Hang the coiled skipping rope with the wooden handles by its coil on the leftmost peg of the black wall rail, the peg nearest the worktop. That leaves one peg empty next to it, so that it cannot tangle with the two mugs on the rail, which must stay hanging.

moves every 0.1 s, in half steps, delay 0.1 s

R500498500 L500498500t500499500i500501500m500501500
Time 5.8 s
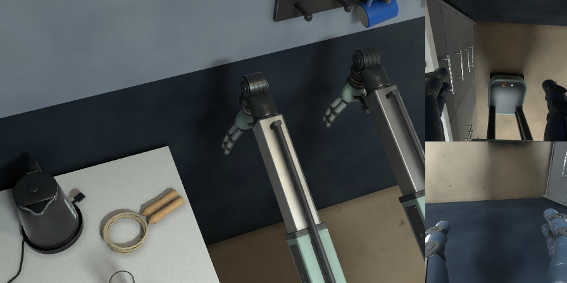C552 R605805516500600500406500466126t500425646i512574647m488574647e613754494 L525804487500600500594500534126t500575645i512426647m488426647e533753466

L489502492t500488500i500512500m500512500
L472506480500502500500i500512500m500512500
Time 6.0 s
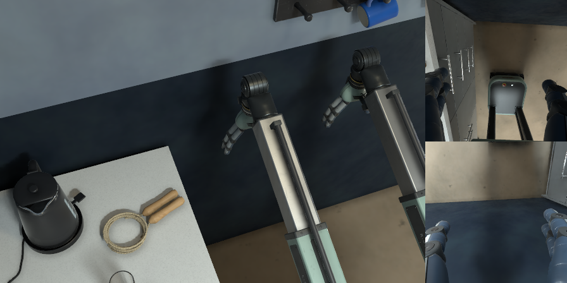C552 R605805516500600500406500466126t500425646i512574647m488574647e613754494 L525804487500600500594500534124t500571646i512430647m488430647e533753466

L450514467500504500500t500490500i500511500m500511500
L434518457500506500500t500493500i500511500m500511500
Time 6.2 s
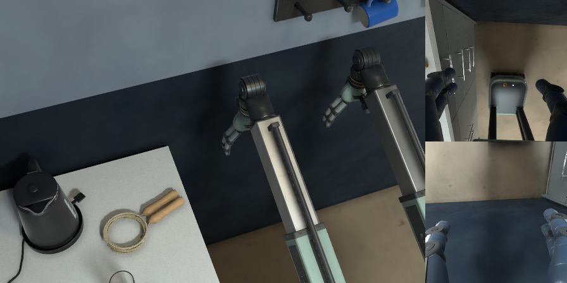C552 R605805516500600500406500466126t500425646i512574647m488574647e613754494 L522805486500600500594500533110t500564646i512437647m488437647e531753465

L418524447499506498500t500494500i500511500m500511500
L406528438499508498500t500494500i500511500m500511500
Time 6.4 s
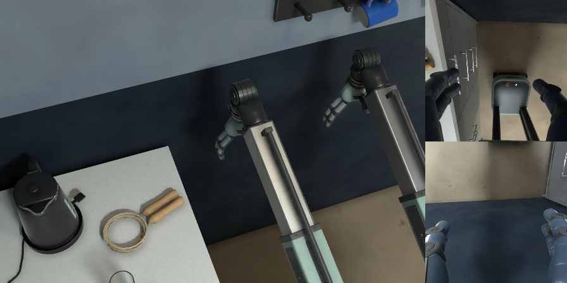C552 R605805516500600500406500466126t500425646i512574647m488574647e613754494 L514807480500600500595500531096t500559646i512446647m488446647e523756459

L399530432500508500500t500494500i500511500m500511500
L395530430498508501500t500493500i500510500m500510500
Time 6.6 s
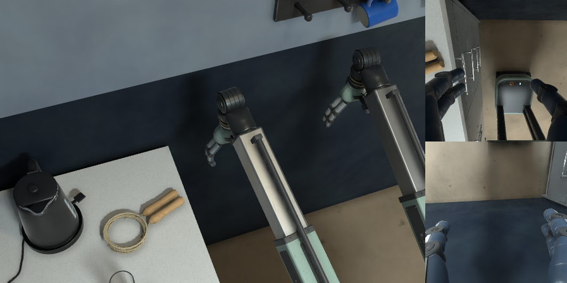C552 R605805516500600500406500466126t500425646i512574647m488574647e613754494 L507809476501600500596499529089t500556646i512450647m488450647e519757457

L394530428498508501500t500492500i500504500m500504500
L394530428498508501500t500491500i500504500m500504500
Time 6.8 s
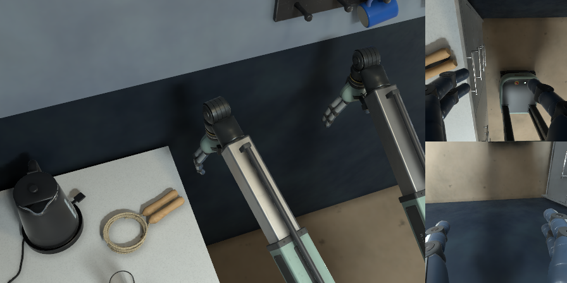C552 R605805516500600500406500466126t500425646i512574647m488574647e613754494 L496813468501600499597499526077t500551646i512457647m488457647e508761449

L396532427500510500500t500491500
L398532426500510500500t500497499i500506499m500506499
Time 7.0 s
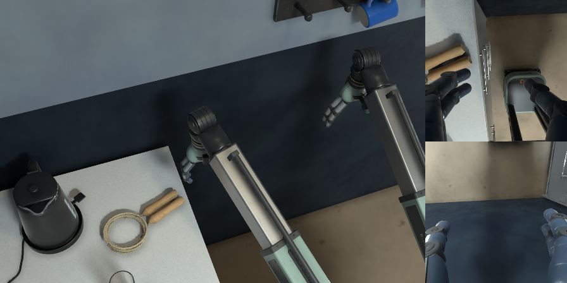C552 R605805516500600500406500466126t500425646i512574647m488574647e613754494 L486816462501600499597499523070t500545646i512458647m488458647e500764443

L398530426500508500500t500499500i500501500m500501500
L398530426501508502500t500497500i500502500m500502500
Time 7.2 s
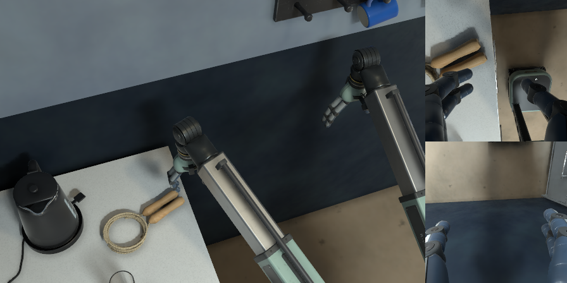C552 R605805516500600500406500466126t500425646i512574647m488574647e613754494 L479818457501600499598499521067t500544646i512460646m488460646e496765441

L397530424501508502500t500498500i500498500m500498500
L399530423501508502500i500499500m500499500
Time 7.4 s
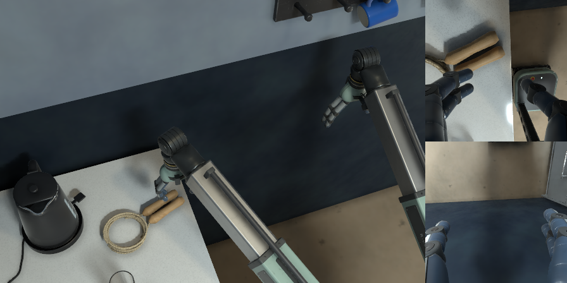C552 R605805516500600500406500466126t500425646i512574647m488574647e613754494 L468822448501600500598499518065t500542646i512460647m488460647e484769432

L405528427499508503500
L413526434499508503500
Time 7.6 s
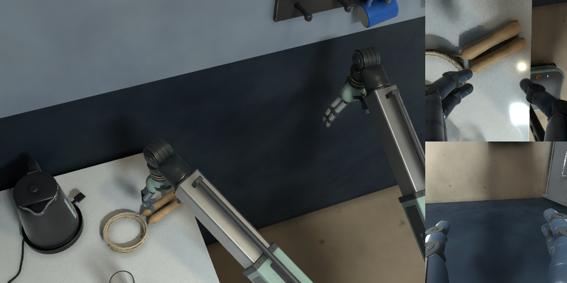C552 R605805516500600500406500466126t500425646i512574647m488574647e613754494 L459825442501600500599499516066t500542646i512460647m488460647e476771426

L427522443501506502500
L437518451501506502500
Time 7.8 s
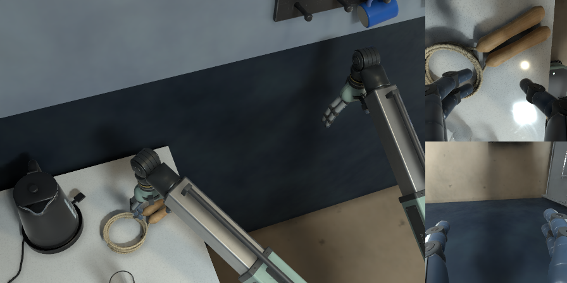C552 R605805516500600500406500466126t500425646i512574647m488574647e613754494 L451827436500600500599500513066t500542646i512459647m488459647e470773422

L457512463
R502498499 L477506480
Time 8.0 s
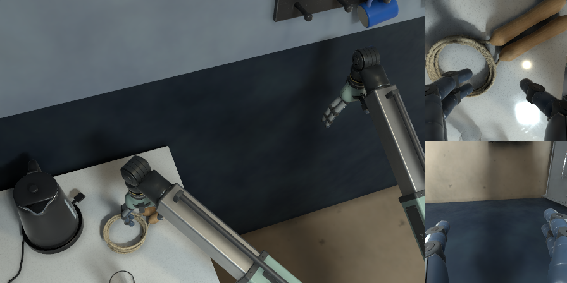C552 R605805516500600500406500466126t500425646i512574647m488574647e613754494 L447828432500600500599500512066t500542646i512459647m488459647e466774418

hold
hold
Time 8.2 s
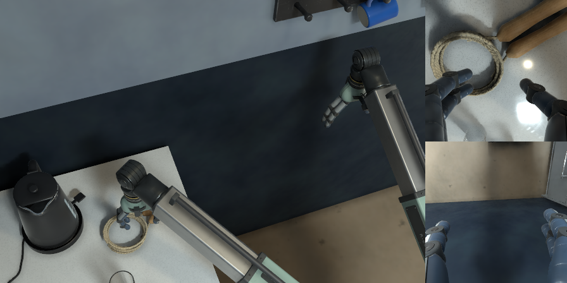C552 R605805516500600500406500466126t500425646i512574647m488574647e613754494 L446829432500600500599500512066t500542646i512459647m488459647e466774418

hold
hold
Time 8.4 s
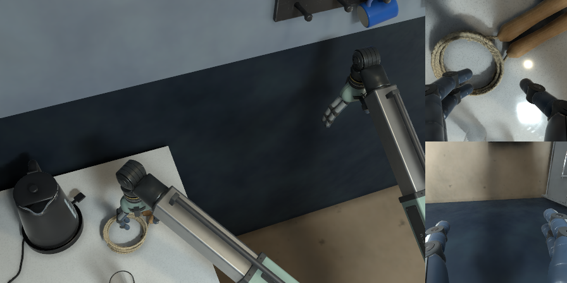C552 R605805516500600500406500466126t500425646i512574647m488574647e613754494 L446829432500600500599500512066t500542646i512459647m488459647e466774418

hold
L503496501
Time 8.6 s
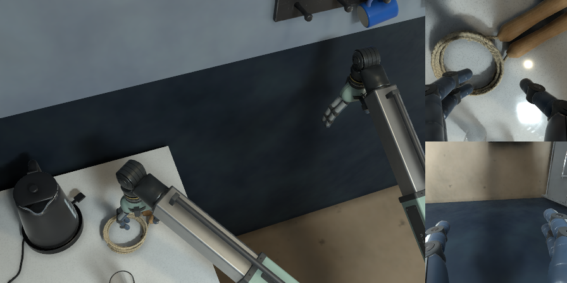C552 R605805516500600500406500466126t500425646i512574647m488574647e613754494 L446829432500600500599500512066t500542646i512459647m488459647e466774418

hold
hold
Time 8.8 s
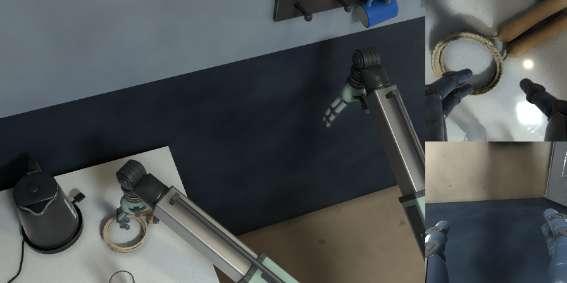C552 R605805516500600500406500466126t500425646i512574647m488574647e613754494 L446829432500600500599500512066t500542646i512459647m488459647e466774418

hold
L504520500500502500500t500495500i500505500m500505500
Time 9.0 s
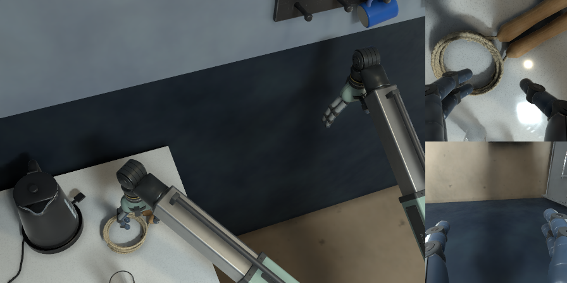C552 R605805516500600500406500466126t500425646i512574647m488574647e613754494 L446829432500600500599500512066t500542646i512459647m488459647e466774418

L507542501500504500500
L508554503t500495500i500505500m500505500
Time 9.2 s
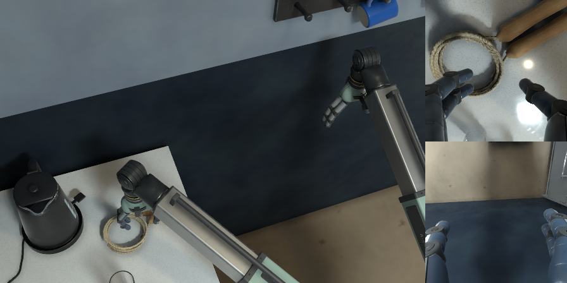C552 R605805516500600500406500466126t500425646i512574647m488574647e613754494 L446832432500600500599500511059t500539646i512463647m488463647e466777418

L505550502t500495500i500505500m500505500
L503542501t500495500i500505500m500505500
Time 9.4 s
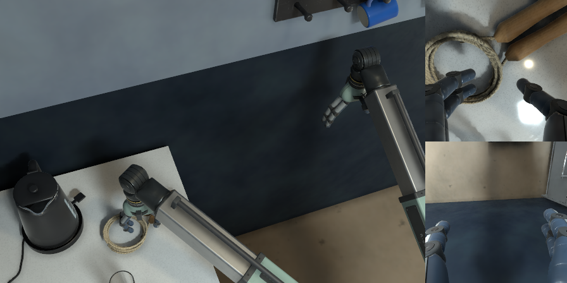C552 R605805516500600500406500466126t500425646i512574647m488574647e613754494 L447837432500600500600500510055t500536646i512465647m488465647e467781418

L502532499t500495500i500505500m500505500
L500520500t500495500i500505500m500505500
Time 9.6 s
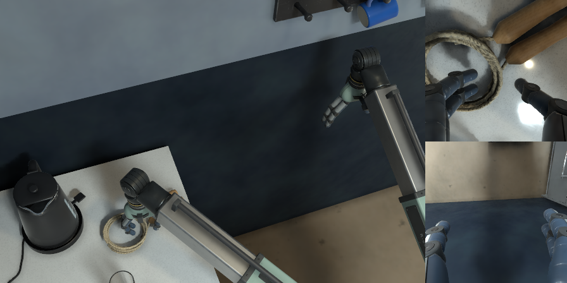C552 R605805516500600500406500466126t500425646i512574647m488574647e613754494 L447840432500600500600500510048t500533646i512468647m488468647e467784418

Lt500494500i500505500m500505500
Lt500494500i500505500m500505500
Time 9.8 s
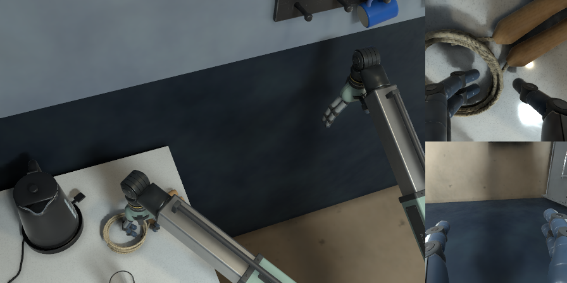C552 R605805516500600500406500466126t500425646i512574647m488574647e613754494 L447842432500600500600500510042t500530646i512471647m488471647e467785418

Lt500494500i500505500m500505500
Lt500494500i500505500m500505500
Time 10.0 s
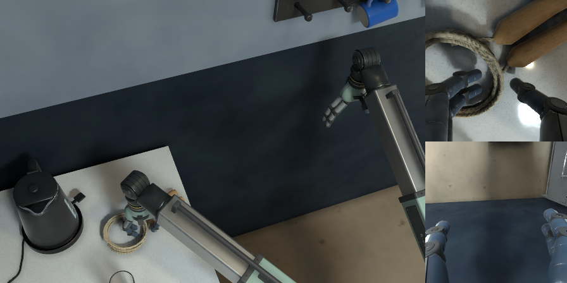C552 R605805516500600500406500466126t500425646i512574647m488574647e613754494 L447842432500600500600500510036t500526646i512474647m488474647e467785418

Lt500494500i500505500m500505500
Lt500494500i500505500m500505500
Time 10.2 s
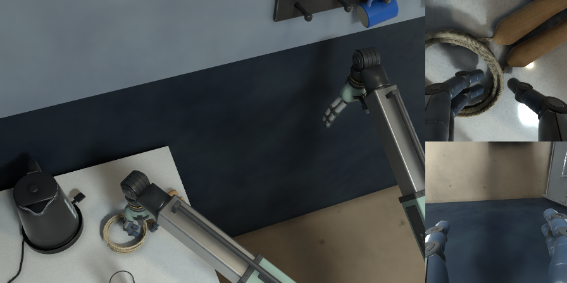C552 R605805516500600500406500466126t500425646i512574647m488574647e613754494 L447842432500600500600500510029t500523646i512477647m488477647e467785418

Lt500494500i500505500m500505500
Lt500494500i500505500m500505500
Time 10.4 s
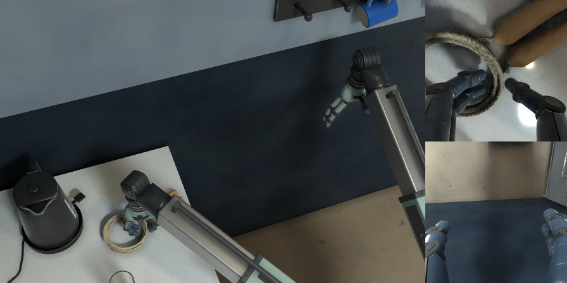C552 R605805516500600500406500466126t500425646i512574647m488574647e613754494 L447842432500600500600500510022t500519646i512480647m488480647e467785418

Lt500494500i500505500m500505500
Lt500494500i500505500m500505500
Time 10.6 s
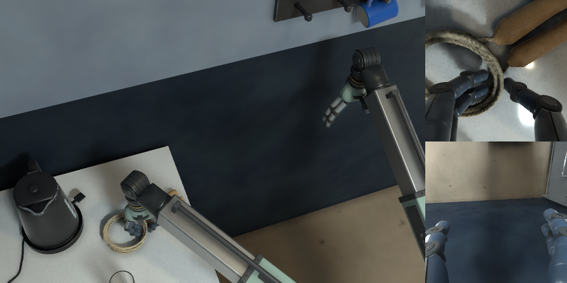C552 R605805516500600500406500466126t500425646i512574647m488574647e613754494 L447842432500600500600500510016t500516646i512482647m488482647e467785418

Lt500499500i500505500m500506500
Lt500495498i500503499m500504499
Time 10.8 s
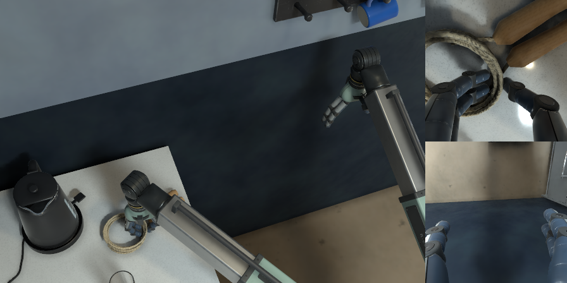C552 R605805516500600500406500466126t500425646i512574647m488574647e613754494 L447841432500600500600500510015t500515646i512484647m488483647e467785418

L502498499t500488494i500508496m500509496
Lt500480490i500513494m500513494
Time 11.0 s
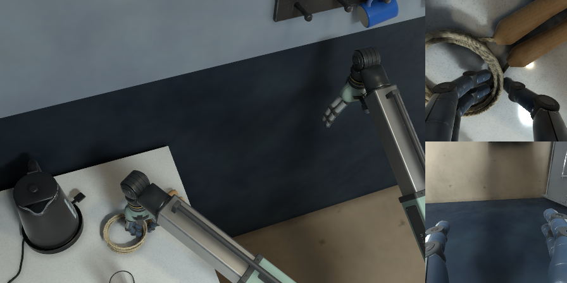C552 R605805516500600500406500466126t500425646i512574647m488574647e613754494 L447841432500600500600500510014t500515646i512484647m488484647e467785418

Lt500480490i500514494m500514494
hold
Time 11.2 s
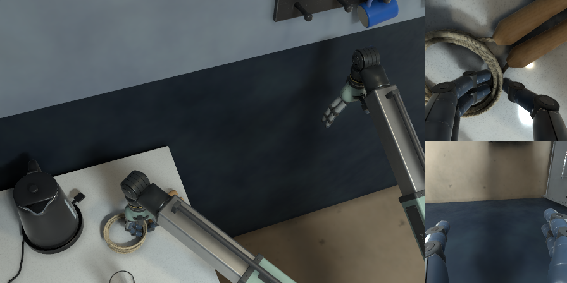C552 R605805516500600500406500466126t500425646i512574647m488574647e613754494 L447842432500600500600500510011t500513645i512485646m488485646e467785418

L502494499m500514494
L500474500
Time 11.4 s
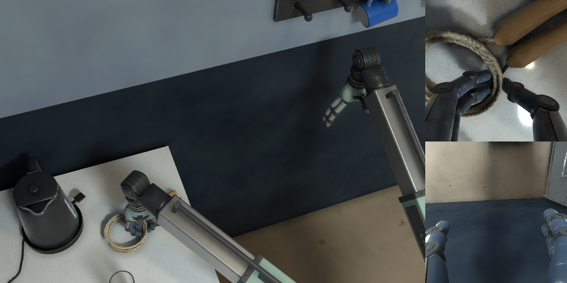C552 R605805516500600500406500466126t500425646i512574647m488574647e613754494 L447842432500600500600500510011t500513645i512485646m488485646e467785418

L502450499
L511424508502504504500
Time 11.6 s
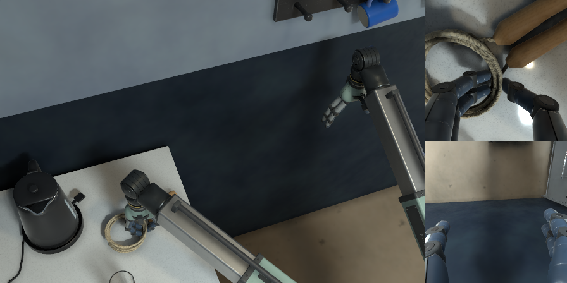C552 R605805516500600500406500466126t500425646i512574647m488574647e613754494 L447838432500600500600500510011t500513645i512485646m488485646e467782418

L525408519503512510500
L546396537505522520500
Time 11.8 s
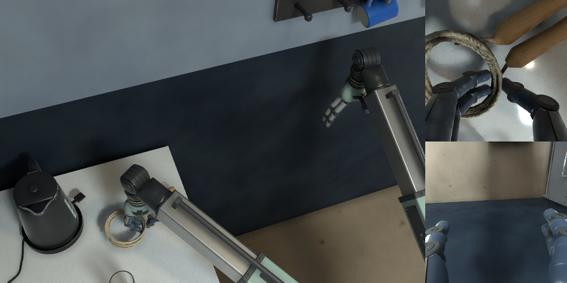C552 R605805516500600500406500466126t500425646i512574647m488574647e613754494 L448831433498600501600502507011t500512645i512485646m488485646e469776419

L564390553508528530500
L580392565511534535500
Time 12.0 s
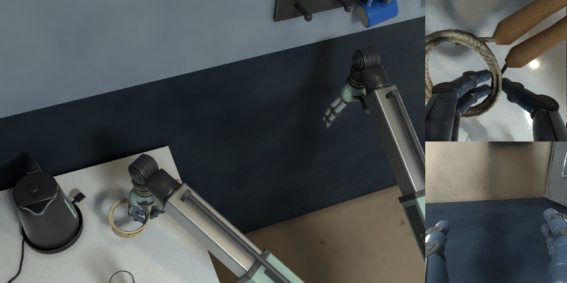C552 R605805516500600500406500466126t500425646i512574647m488574647e613754494 L453821438490599503599510499010t500512645i512485646m488485646e478768421

L589398570513538538500
L595404573513540540500
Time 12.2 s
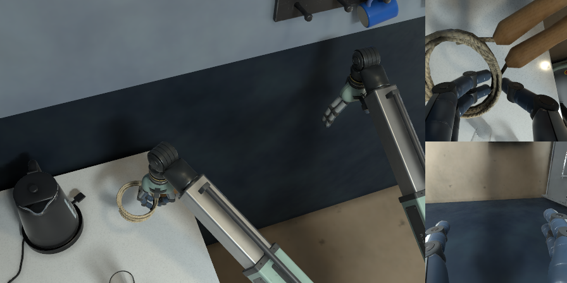C552 R605805516500600500406500466126t500425646i512574647m488574647e613754494 L461812444479597508597522488010t500512645i512485646m488485646e490762423

L598408574514542542500
L599410573514542542500
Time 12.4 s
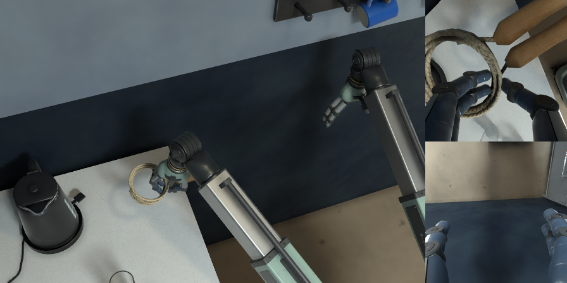C552 R605805516500600500406500466126t500425646i512574647m488574647e613754494 L469804451468593516591535478010t500512645i512485646m488485646e503758425

L599414573514542542500
L601416572516542541500
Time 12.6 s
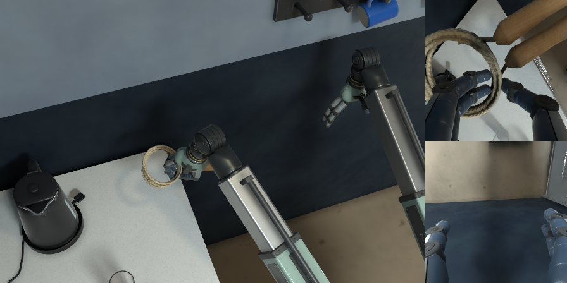C552 R605805516500600500406500466126t500425646i512574647m488574647e613754494 L475798456461589522584544470010t500512645i512485646m488485646e510756425

L603416571516542541500
L603416571516542541500
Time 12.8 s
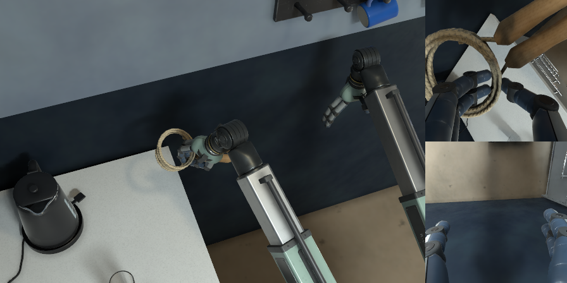C552 R605805516500600500406500466126t500425646i512574647m488574647e613754494 L486789465452581534570559460009t500512644i512486646m488485646e527752425

L604416569516540541500
L604418569516540541500
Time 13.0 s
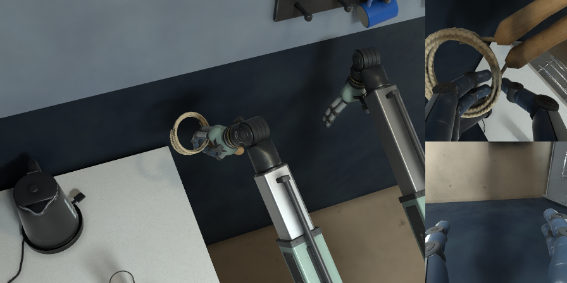C552 R605805516500600500406500466126t500425646i512574647m488574647e613754494 L495781471447572544557569455009t500512644i512486646m488485646e537751426

L605418566517540543500
L605420566517540543500
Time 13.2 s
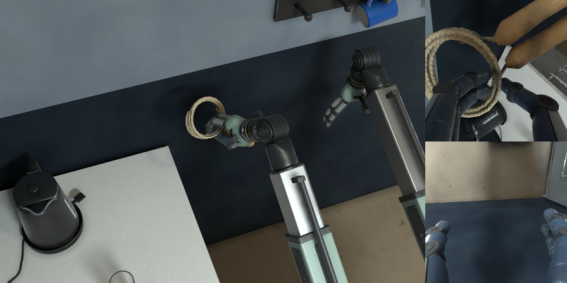C552 R605805516500600500406500466126t500425646i512574647m488574647e613754494 L502775476444565551545576453009t500512644i512486646m488485646e542750425

L605420566515540544500t500484493i500513495m500514495
L605420566514540542500
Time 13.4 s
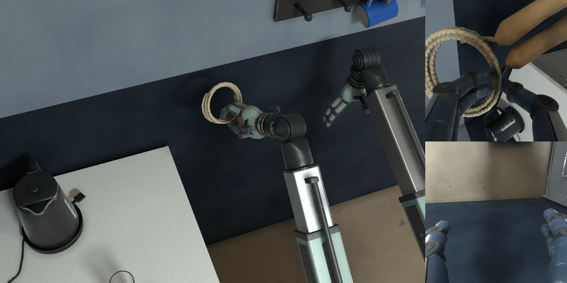C552 R605805516500600500406500466126t500425646i512574647m488574647e613754494 L514766484443552564525584452009t500512644i512486646m488485646e554749426

L607420565514538542500
L607422565516536541500
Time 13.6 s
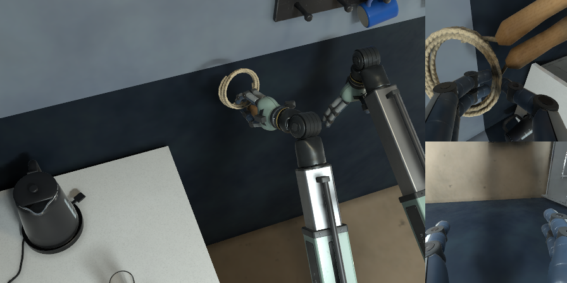C552 R605805516500600500406500466126t500425646i512574647m488574647e613754494 L521761489444545570512588453009t500512645i512487646m488486646e558748426

L607424565516536541500
L605426566516534541500
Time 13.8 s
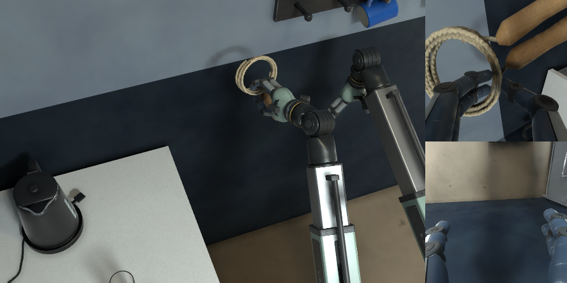C552 R605805516500600500406500466126t500425646i512574647m488574647e613754494 L531754495448534578495590457008t500512645i512487646m488486646e564748427

L601428563513532540500
L592436559512528537500
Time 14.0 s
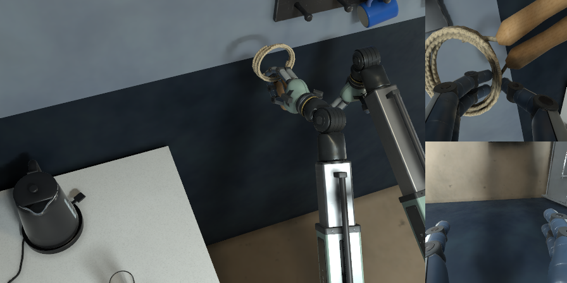C552 R605805516500600500406500466126t500425646i512574647m488574647e613754494 L542746502453522586476590464008t500512645i512487646m488486646e572747430

L578446553512524532500
L564458546511520526500
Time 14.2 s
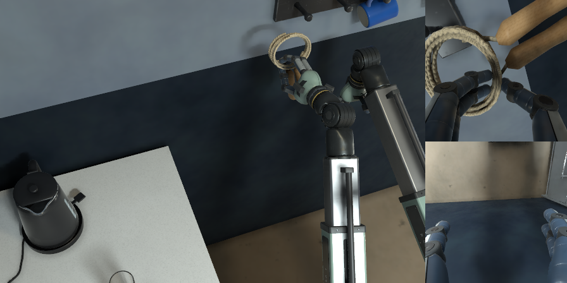C552 R605805516500600500406500466126t500425646i512574647m488574647e613754494 L550740508458515590464588468008t500512645i512487646m488486646e576746433

L554464540509516522500
L543470532506512517500
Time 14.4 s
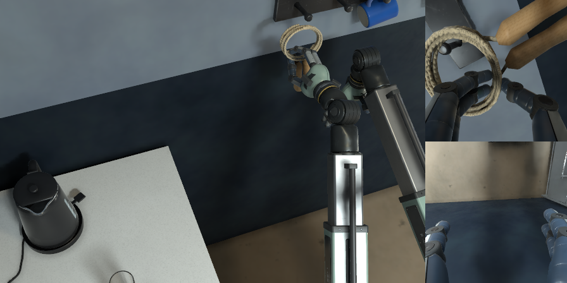C552 R605805516500600500406500466126t500425646i512574647m488574647e613754494 L554738511461511592457586472008t500512645i512487646m488486646e577746434

L535476525504510513500
L519484515502506508500
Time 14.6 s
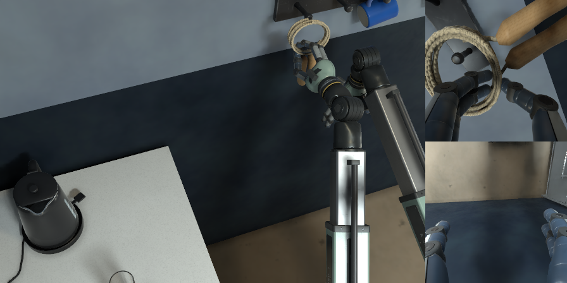C552 R605805516500600500406500466126t500425646i512574647m488574647e613754494 L559735514465506593451584476008t500512645i512487646m488486646e580745437

L508492507
hold
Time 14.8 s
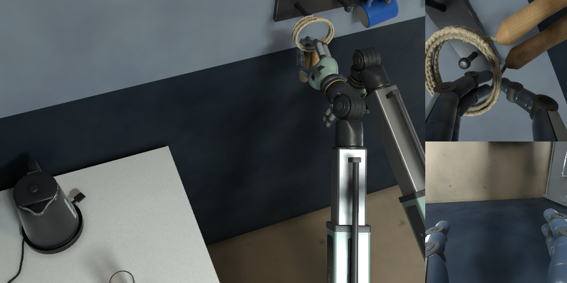C552 R605805516500600500406500466126t500425646i512574647m488574647e613754494 L560734515465506594449583476008t500511645i512487646m488486646e580745437

hold
hold
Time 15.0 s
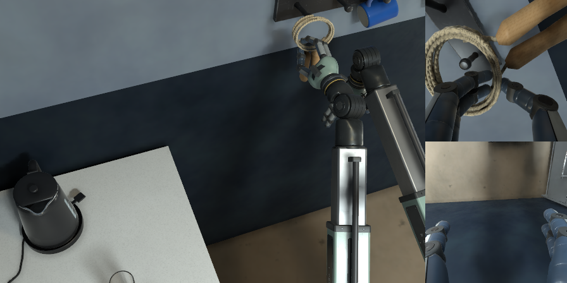C552 R605805516500600500406500466126t500425646i512574647m488574647e613754494 L560734515466506594449583476008t500511645i512487646m488486646e580745437

hold
hold
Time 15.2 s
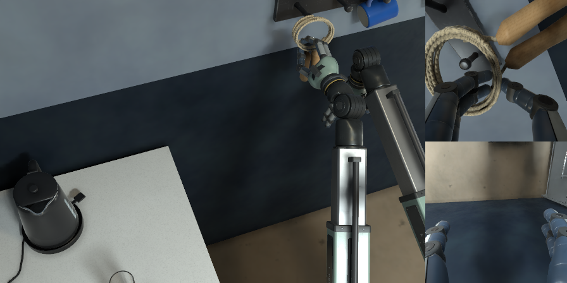C552 R605805516500600500406500466126t500425646i512574647m488574647e613754494 L560734515466506594449583476008t500511645i512487646m488486646e580745437

L498498496
hold
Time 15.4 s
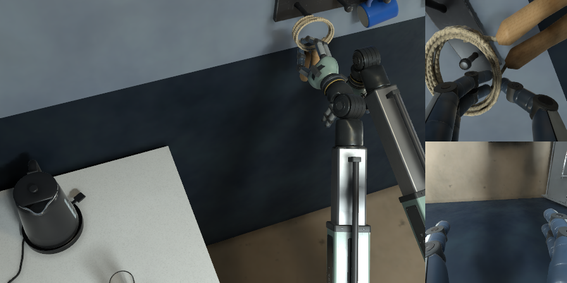C552 R605805516500600500406500466126t500425646i512574647m488574647e613754494 L560734515466506594449583476008t500511645i512487646m488486646e580745437

hold
hold
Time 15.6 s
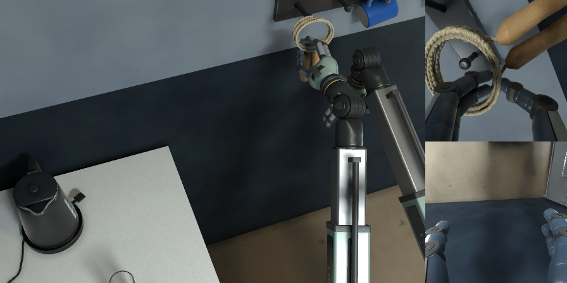C552 R605805516500600500406500466126t500425646i512574647m488574647e613754494 L560734515466506594449583476008t500511645i512487646m488486646e580745437

L497500521504498498500
L495504543505498497500
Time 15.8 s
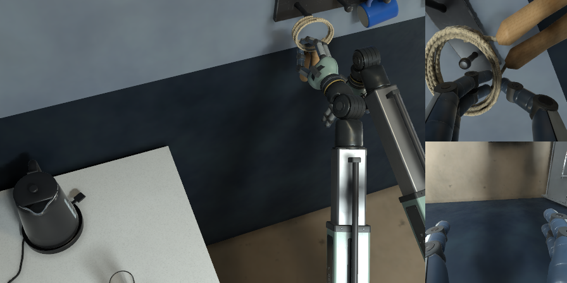C552 R605805516500600500406500466126t500425646i512574647m488574647e613754494 L560734515466506594449583476008t500511645i512487646m488486646e580745437

L488506562
L482506563
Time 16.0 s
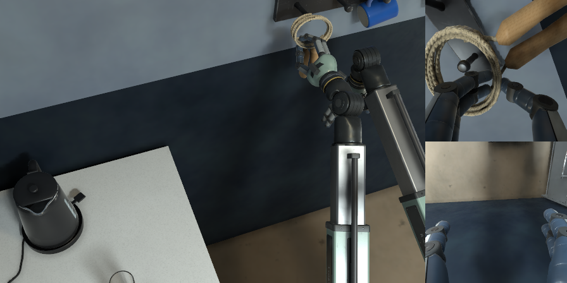C552 R605805516500600500406500466126t500425646i512574647m488574647e613754494 L559735521465504594450584477008t500511645i512487646m488486646e580746443

L478508563
L478514558
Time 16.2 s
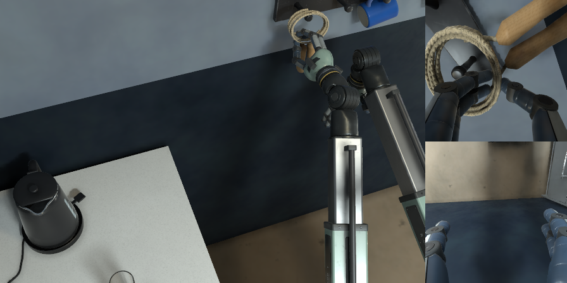C552 R605805516500600500406500466126t500425646i512574647m488574647e613754494 L557736527465504593450584478008t500511645i512487646m488486646e578746448

L480522555
L484530548
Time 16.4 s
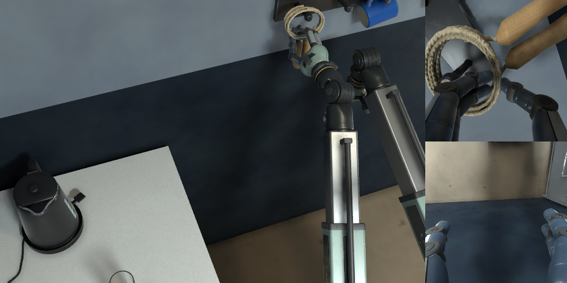C552 R605805516500600500406500466126t500425646i512574647m488574647e613754494 L555738532465504594450584478007t500511645i512487646m488486646e577747453

L487534536
L492536524
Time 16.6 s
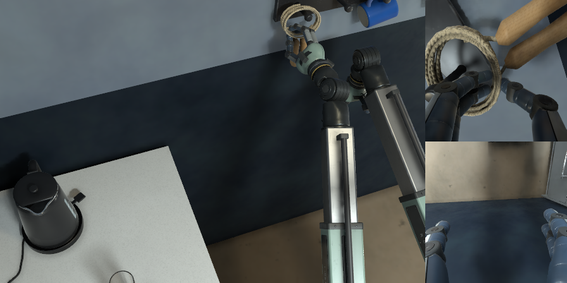C552 R605805516500600500406500466126t500425646i512574647m488574647e613754494 L554741536465504594450584478008t500511645i512487646m488486646e576750457

L496538513
L497534508499498498500
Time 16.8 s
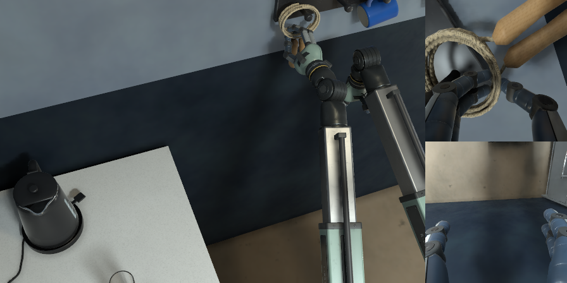C552 R605805516500600500406500466126t500425646i512574647m488574647e613754494 L554743537465504594450584478009t500511645i512485646m488486646e575751458

L497524504
Li500516493m500515493
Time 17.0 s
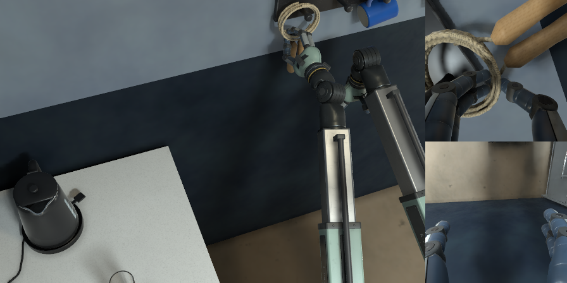C552 R605805516500600500406500466126t500425646i512574647m488574647e613754494 L553746538465503593451584478010t500511645i512484647m488484647e576755458

hold
hold
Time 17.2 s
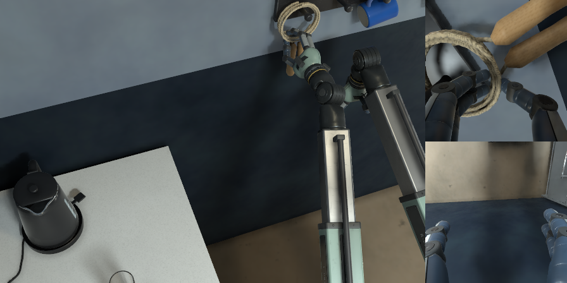C552 R605805516500600500406500466126t500425646i512574647m488574647e613754494 L553747538464504593451584478011t500512645i512484646m488484646e575755459

hold
L501498497t500488494i500512495m500513495
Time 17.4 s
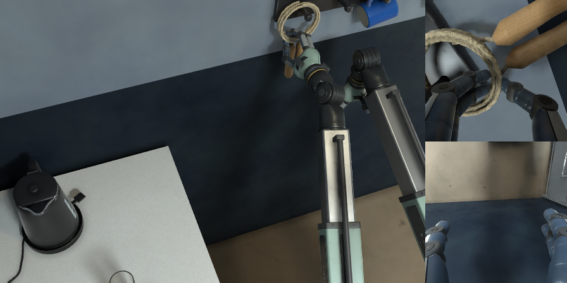C552 R605805516500600500406500466126t500425646i512574647m488574647e613754494 L553747538464504593451584477011t500512645i512484646m488484646e575755459

Lt500496499i500504499m500505499
L502498495t500501500i500499500m500499500
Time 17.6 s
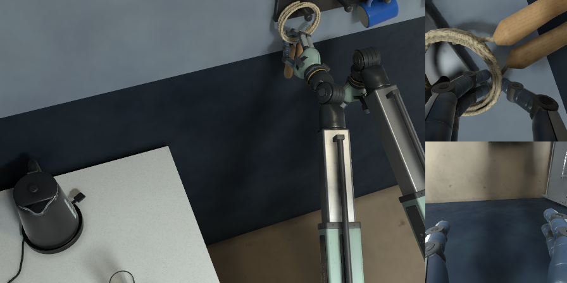C552 R605805516500600500406500466126t500425646i512574647m488574647e613754494 L553747538464504593451584477012t500513645i512484646m488483647e576755458

L503496492t500502500i500496500m500497500
L506496481t500504500i500495500m500495500
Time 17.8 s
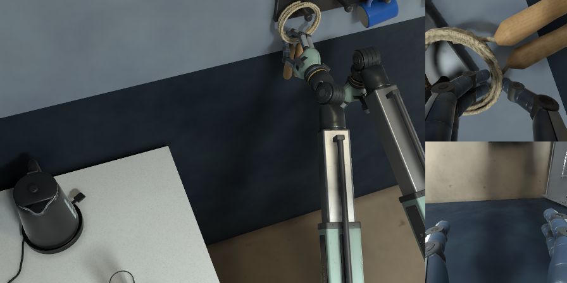C552 R605805516500600500406500466126t500425646i512574647m488574647e613754494 L553747538464504593451584477015t500515646i512483647m488482647e576755458

L512496467t500519499i500484500m500483499
L520498445t500531499i500474500m500474500
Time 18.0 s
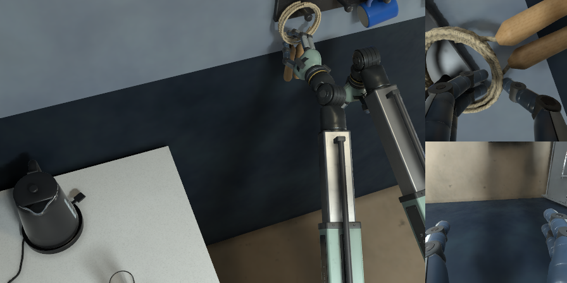C552 R605805516500600500406500466126t500425646i512574647m488574647e613754494 L554747535464504593451584477027t500520646i512477647m488476647e576755456

L527498428t500525500i500480500m500481500
L532498412t500513500
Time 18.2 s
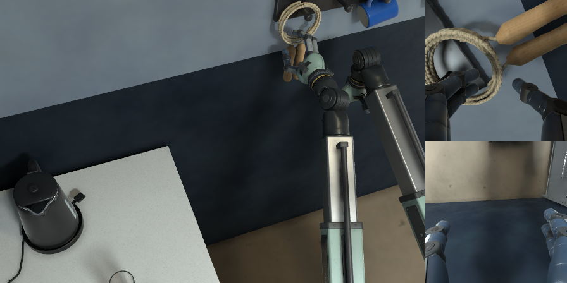C552 R605805516500600500406500466126t500425646i512574647m488574647e613754494 L556747529464504593451584477063t500541645i512461647m488460647e578756450

L536498402t500503500
L535498404
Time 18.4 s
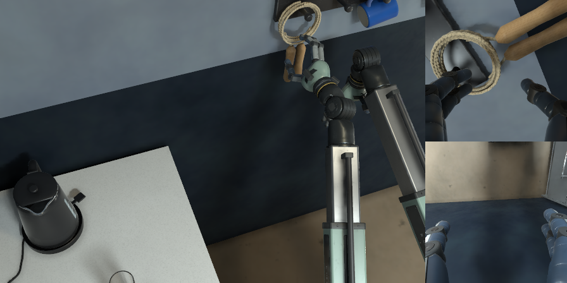C552 R605805516500600500406500466126t500425646i512574647m488574647e613754494 L560747521464504593451584477069t500544645i512458647m488458647e581756442

L530500418
L519498448
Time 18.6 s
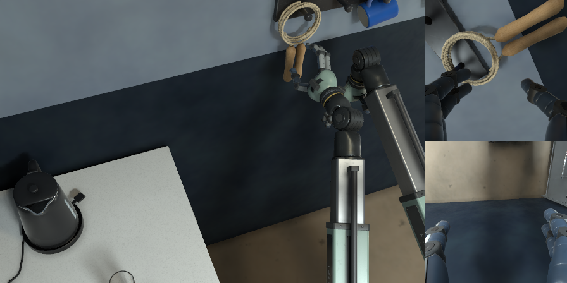C552 R605805516500600500406500466126t500425646i512574647m488574647e613754494 L563747513464504593451584478069t500544645i512458647m488458647e583757434

hold
L502498495
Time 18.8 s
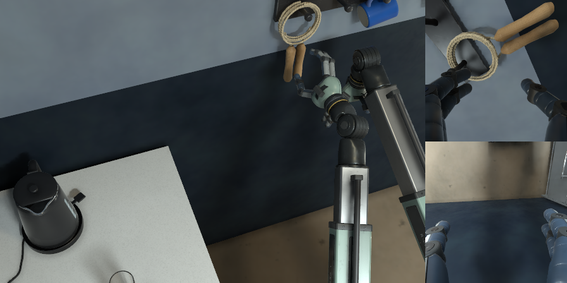C552 R605805516500600500406500466126t500425646i512574647m488574647e613754494 L564747510464504593451584477069t500544645i512458647m488458647e584757432

hold
hold
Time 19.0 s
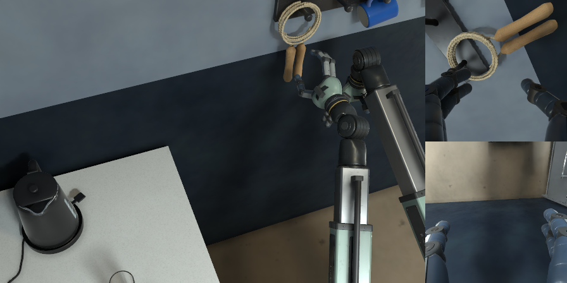C552 R605805516500600500406500466126t500425646i512574647m488574647e613754494 L564747510464504593451584477069t500544645i512458647m488458647e584757432

hold
hold
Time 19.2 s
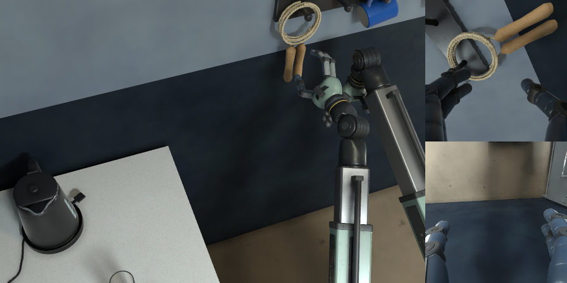C552 R605805516500600500406500466126t500425646i512574647m488574647e613754494 L564747510464504593451584477069t500544645i512458647m488458647e584757431

hold
hold
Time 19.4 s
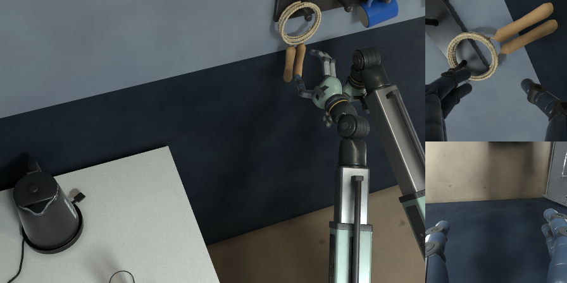C552 R605805516500600500406500466126t500425646i512574647m488574647e613754494 L564747510464504593451584477069t500544645i512458647m488458647e584757432

hold
hold
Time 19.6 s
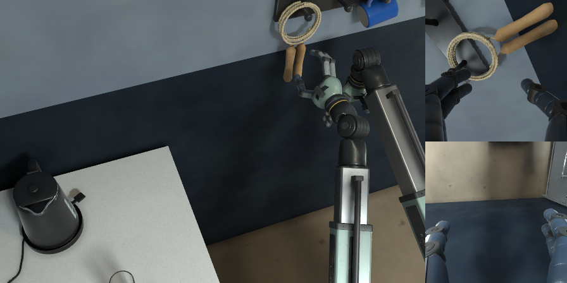C552 R605805516500600500406500466126t500425646i512574647m488574647e613754494 L564747510464504593451584477069t500544645i512458647m488458647e584757432

hold
hold
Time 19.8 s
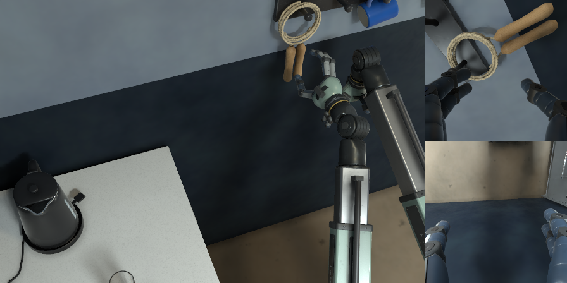C552 R605805516500600500406500466126t500425646i512574647m488574647e613754494 L564747510464504593451584477069t500544645i512458647m488458647e584757432

hold
hold
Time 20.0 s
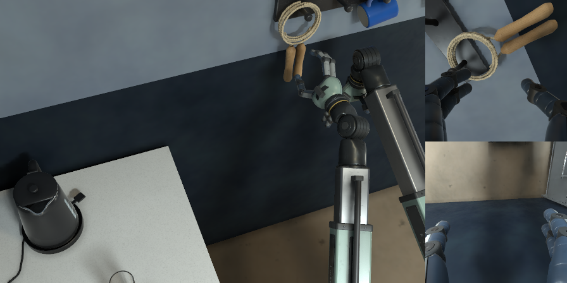C552 R605805516500600500406500466126t500425646i512574647m488574647e613754494 L564747510464504593451584477069t500544645i512458647m488458647e584757432

hold
hold
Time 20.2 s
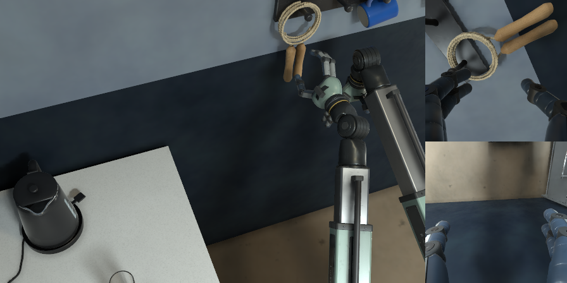C552 R605805516500600500406500466126t500425646i512574647m488574647e613754494 L564747510464504593451584477069t500544645i512458647m488458647e584757432

done
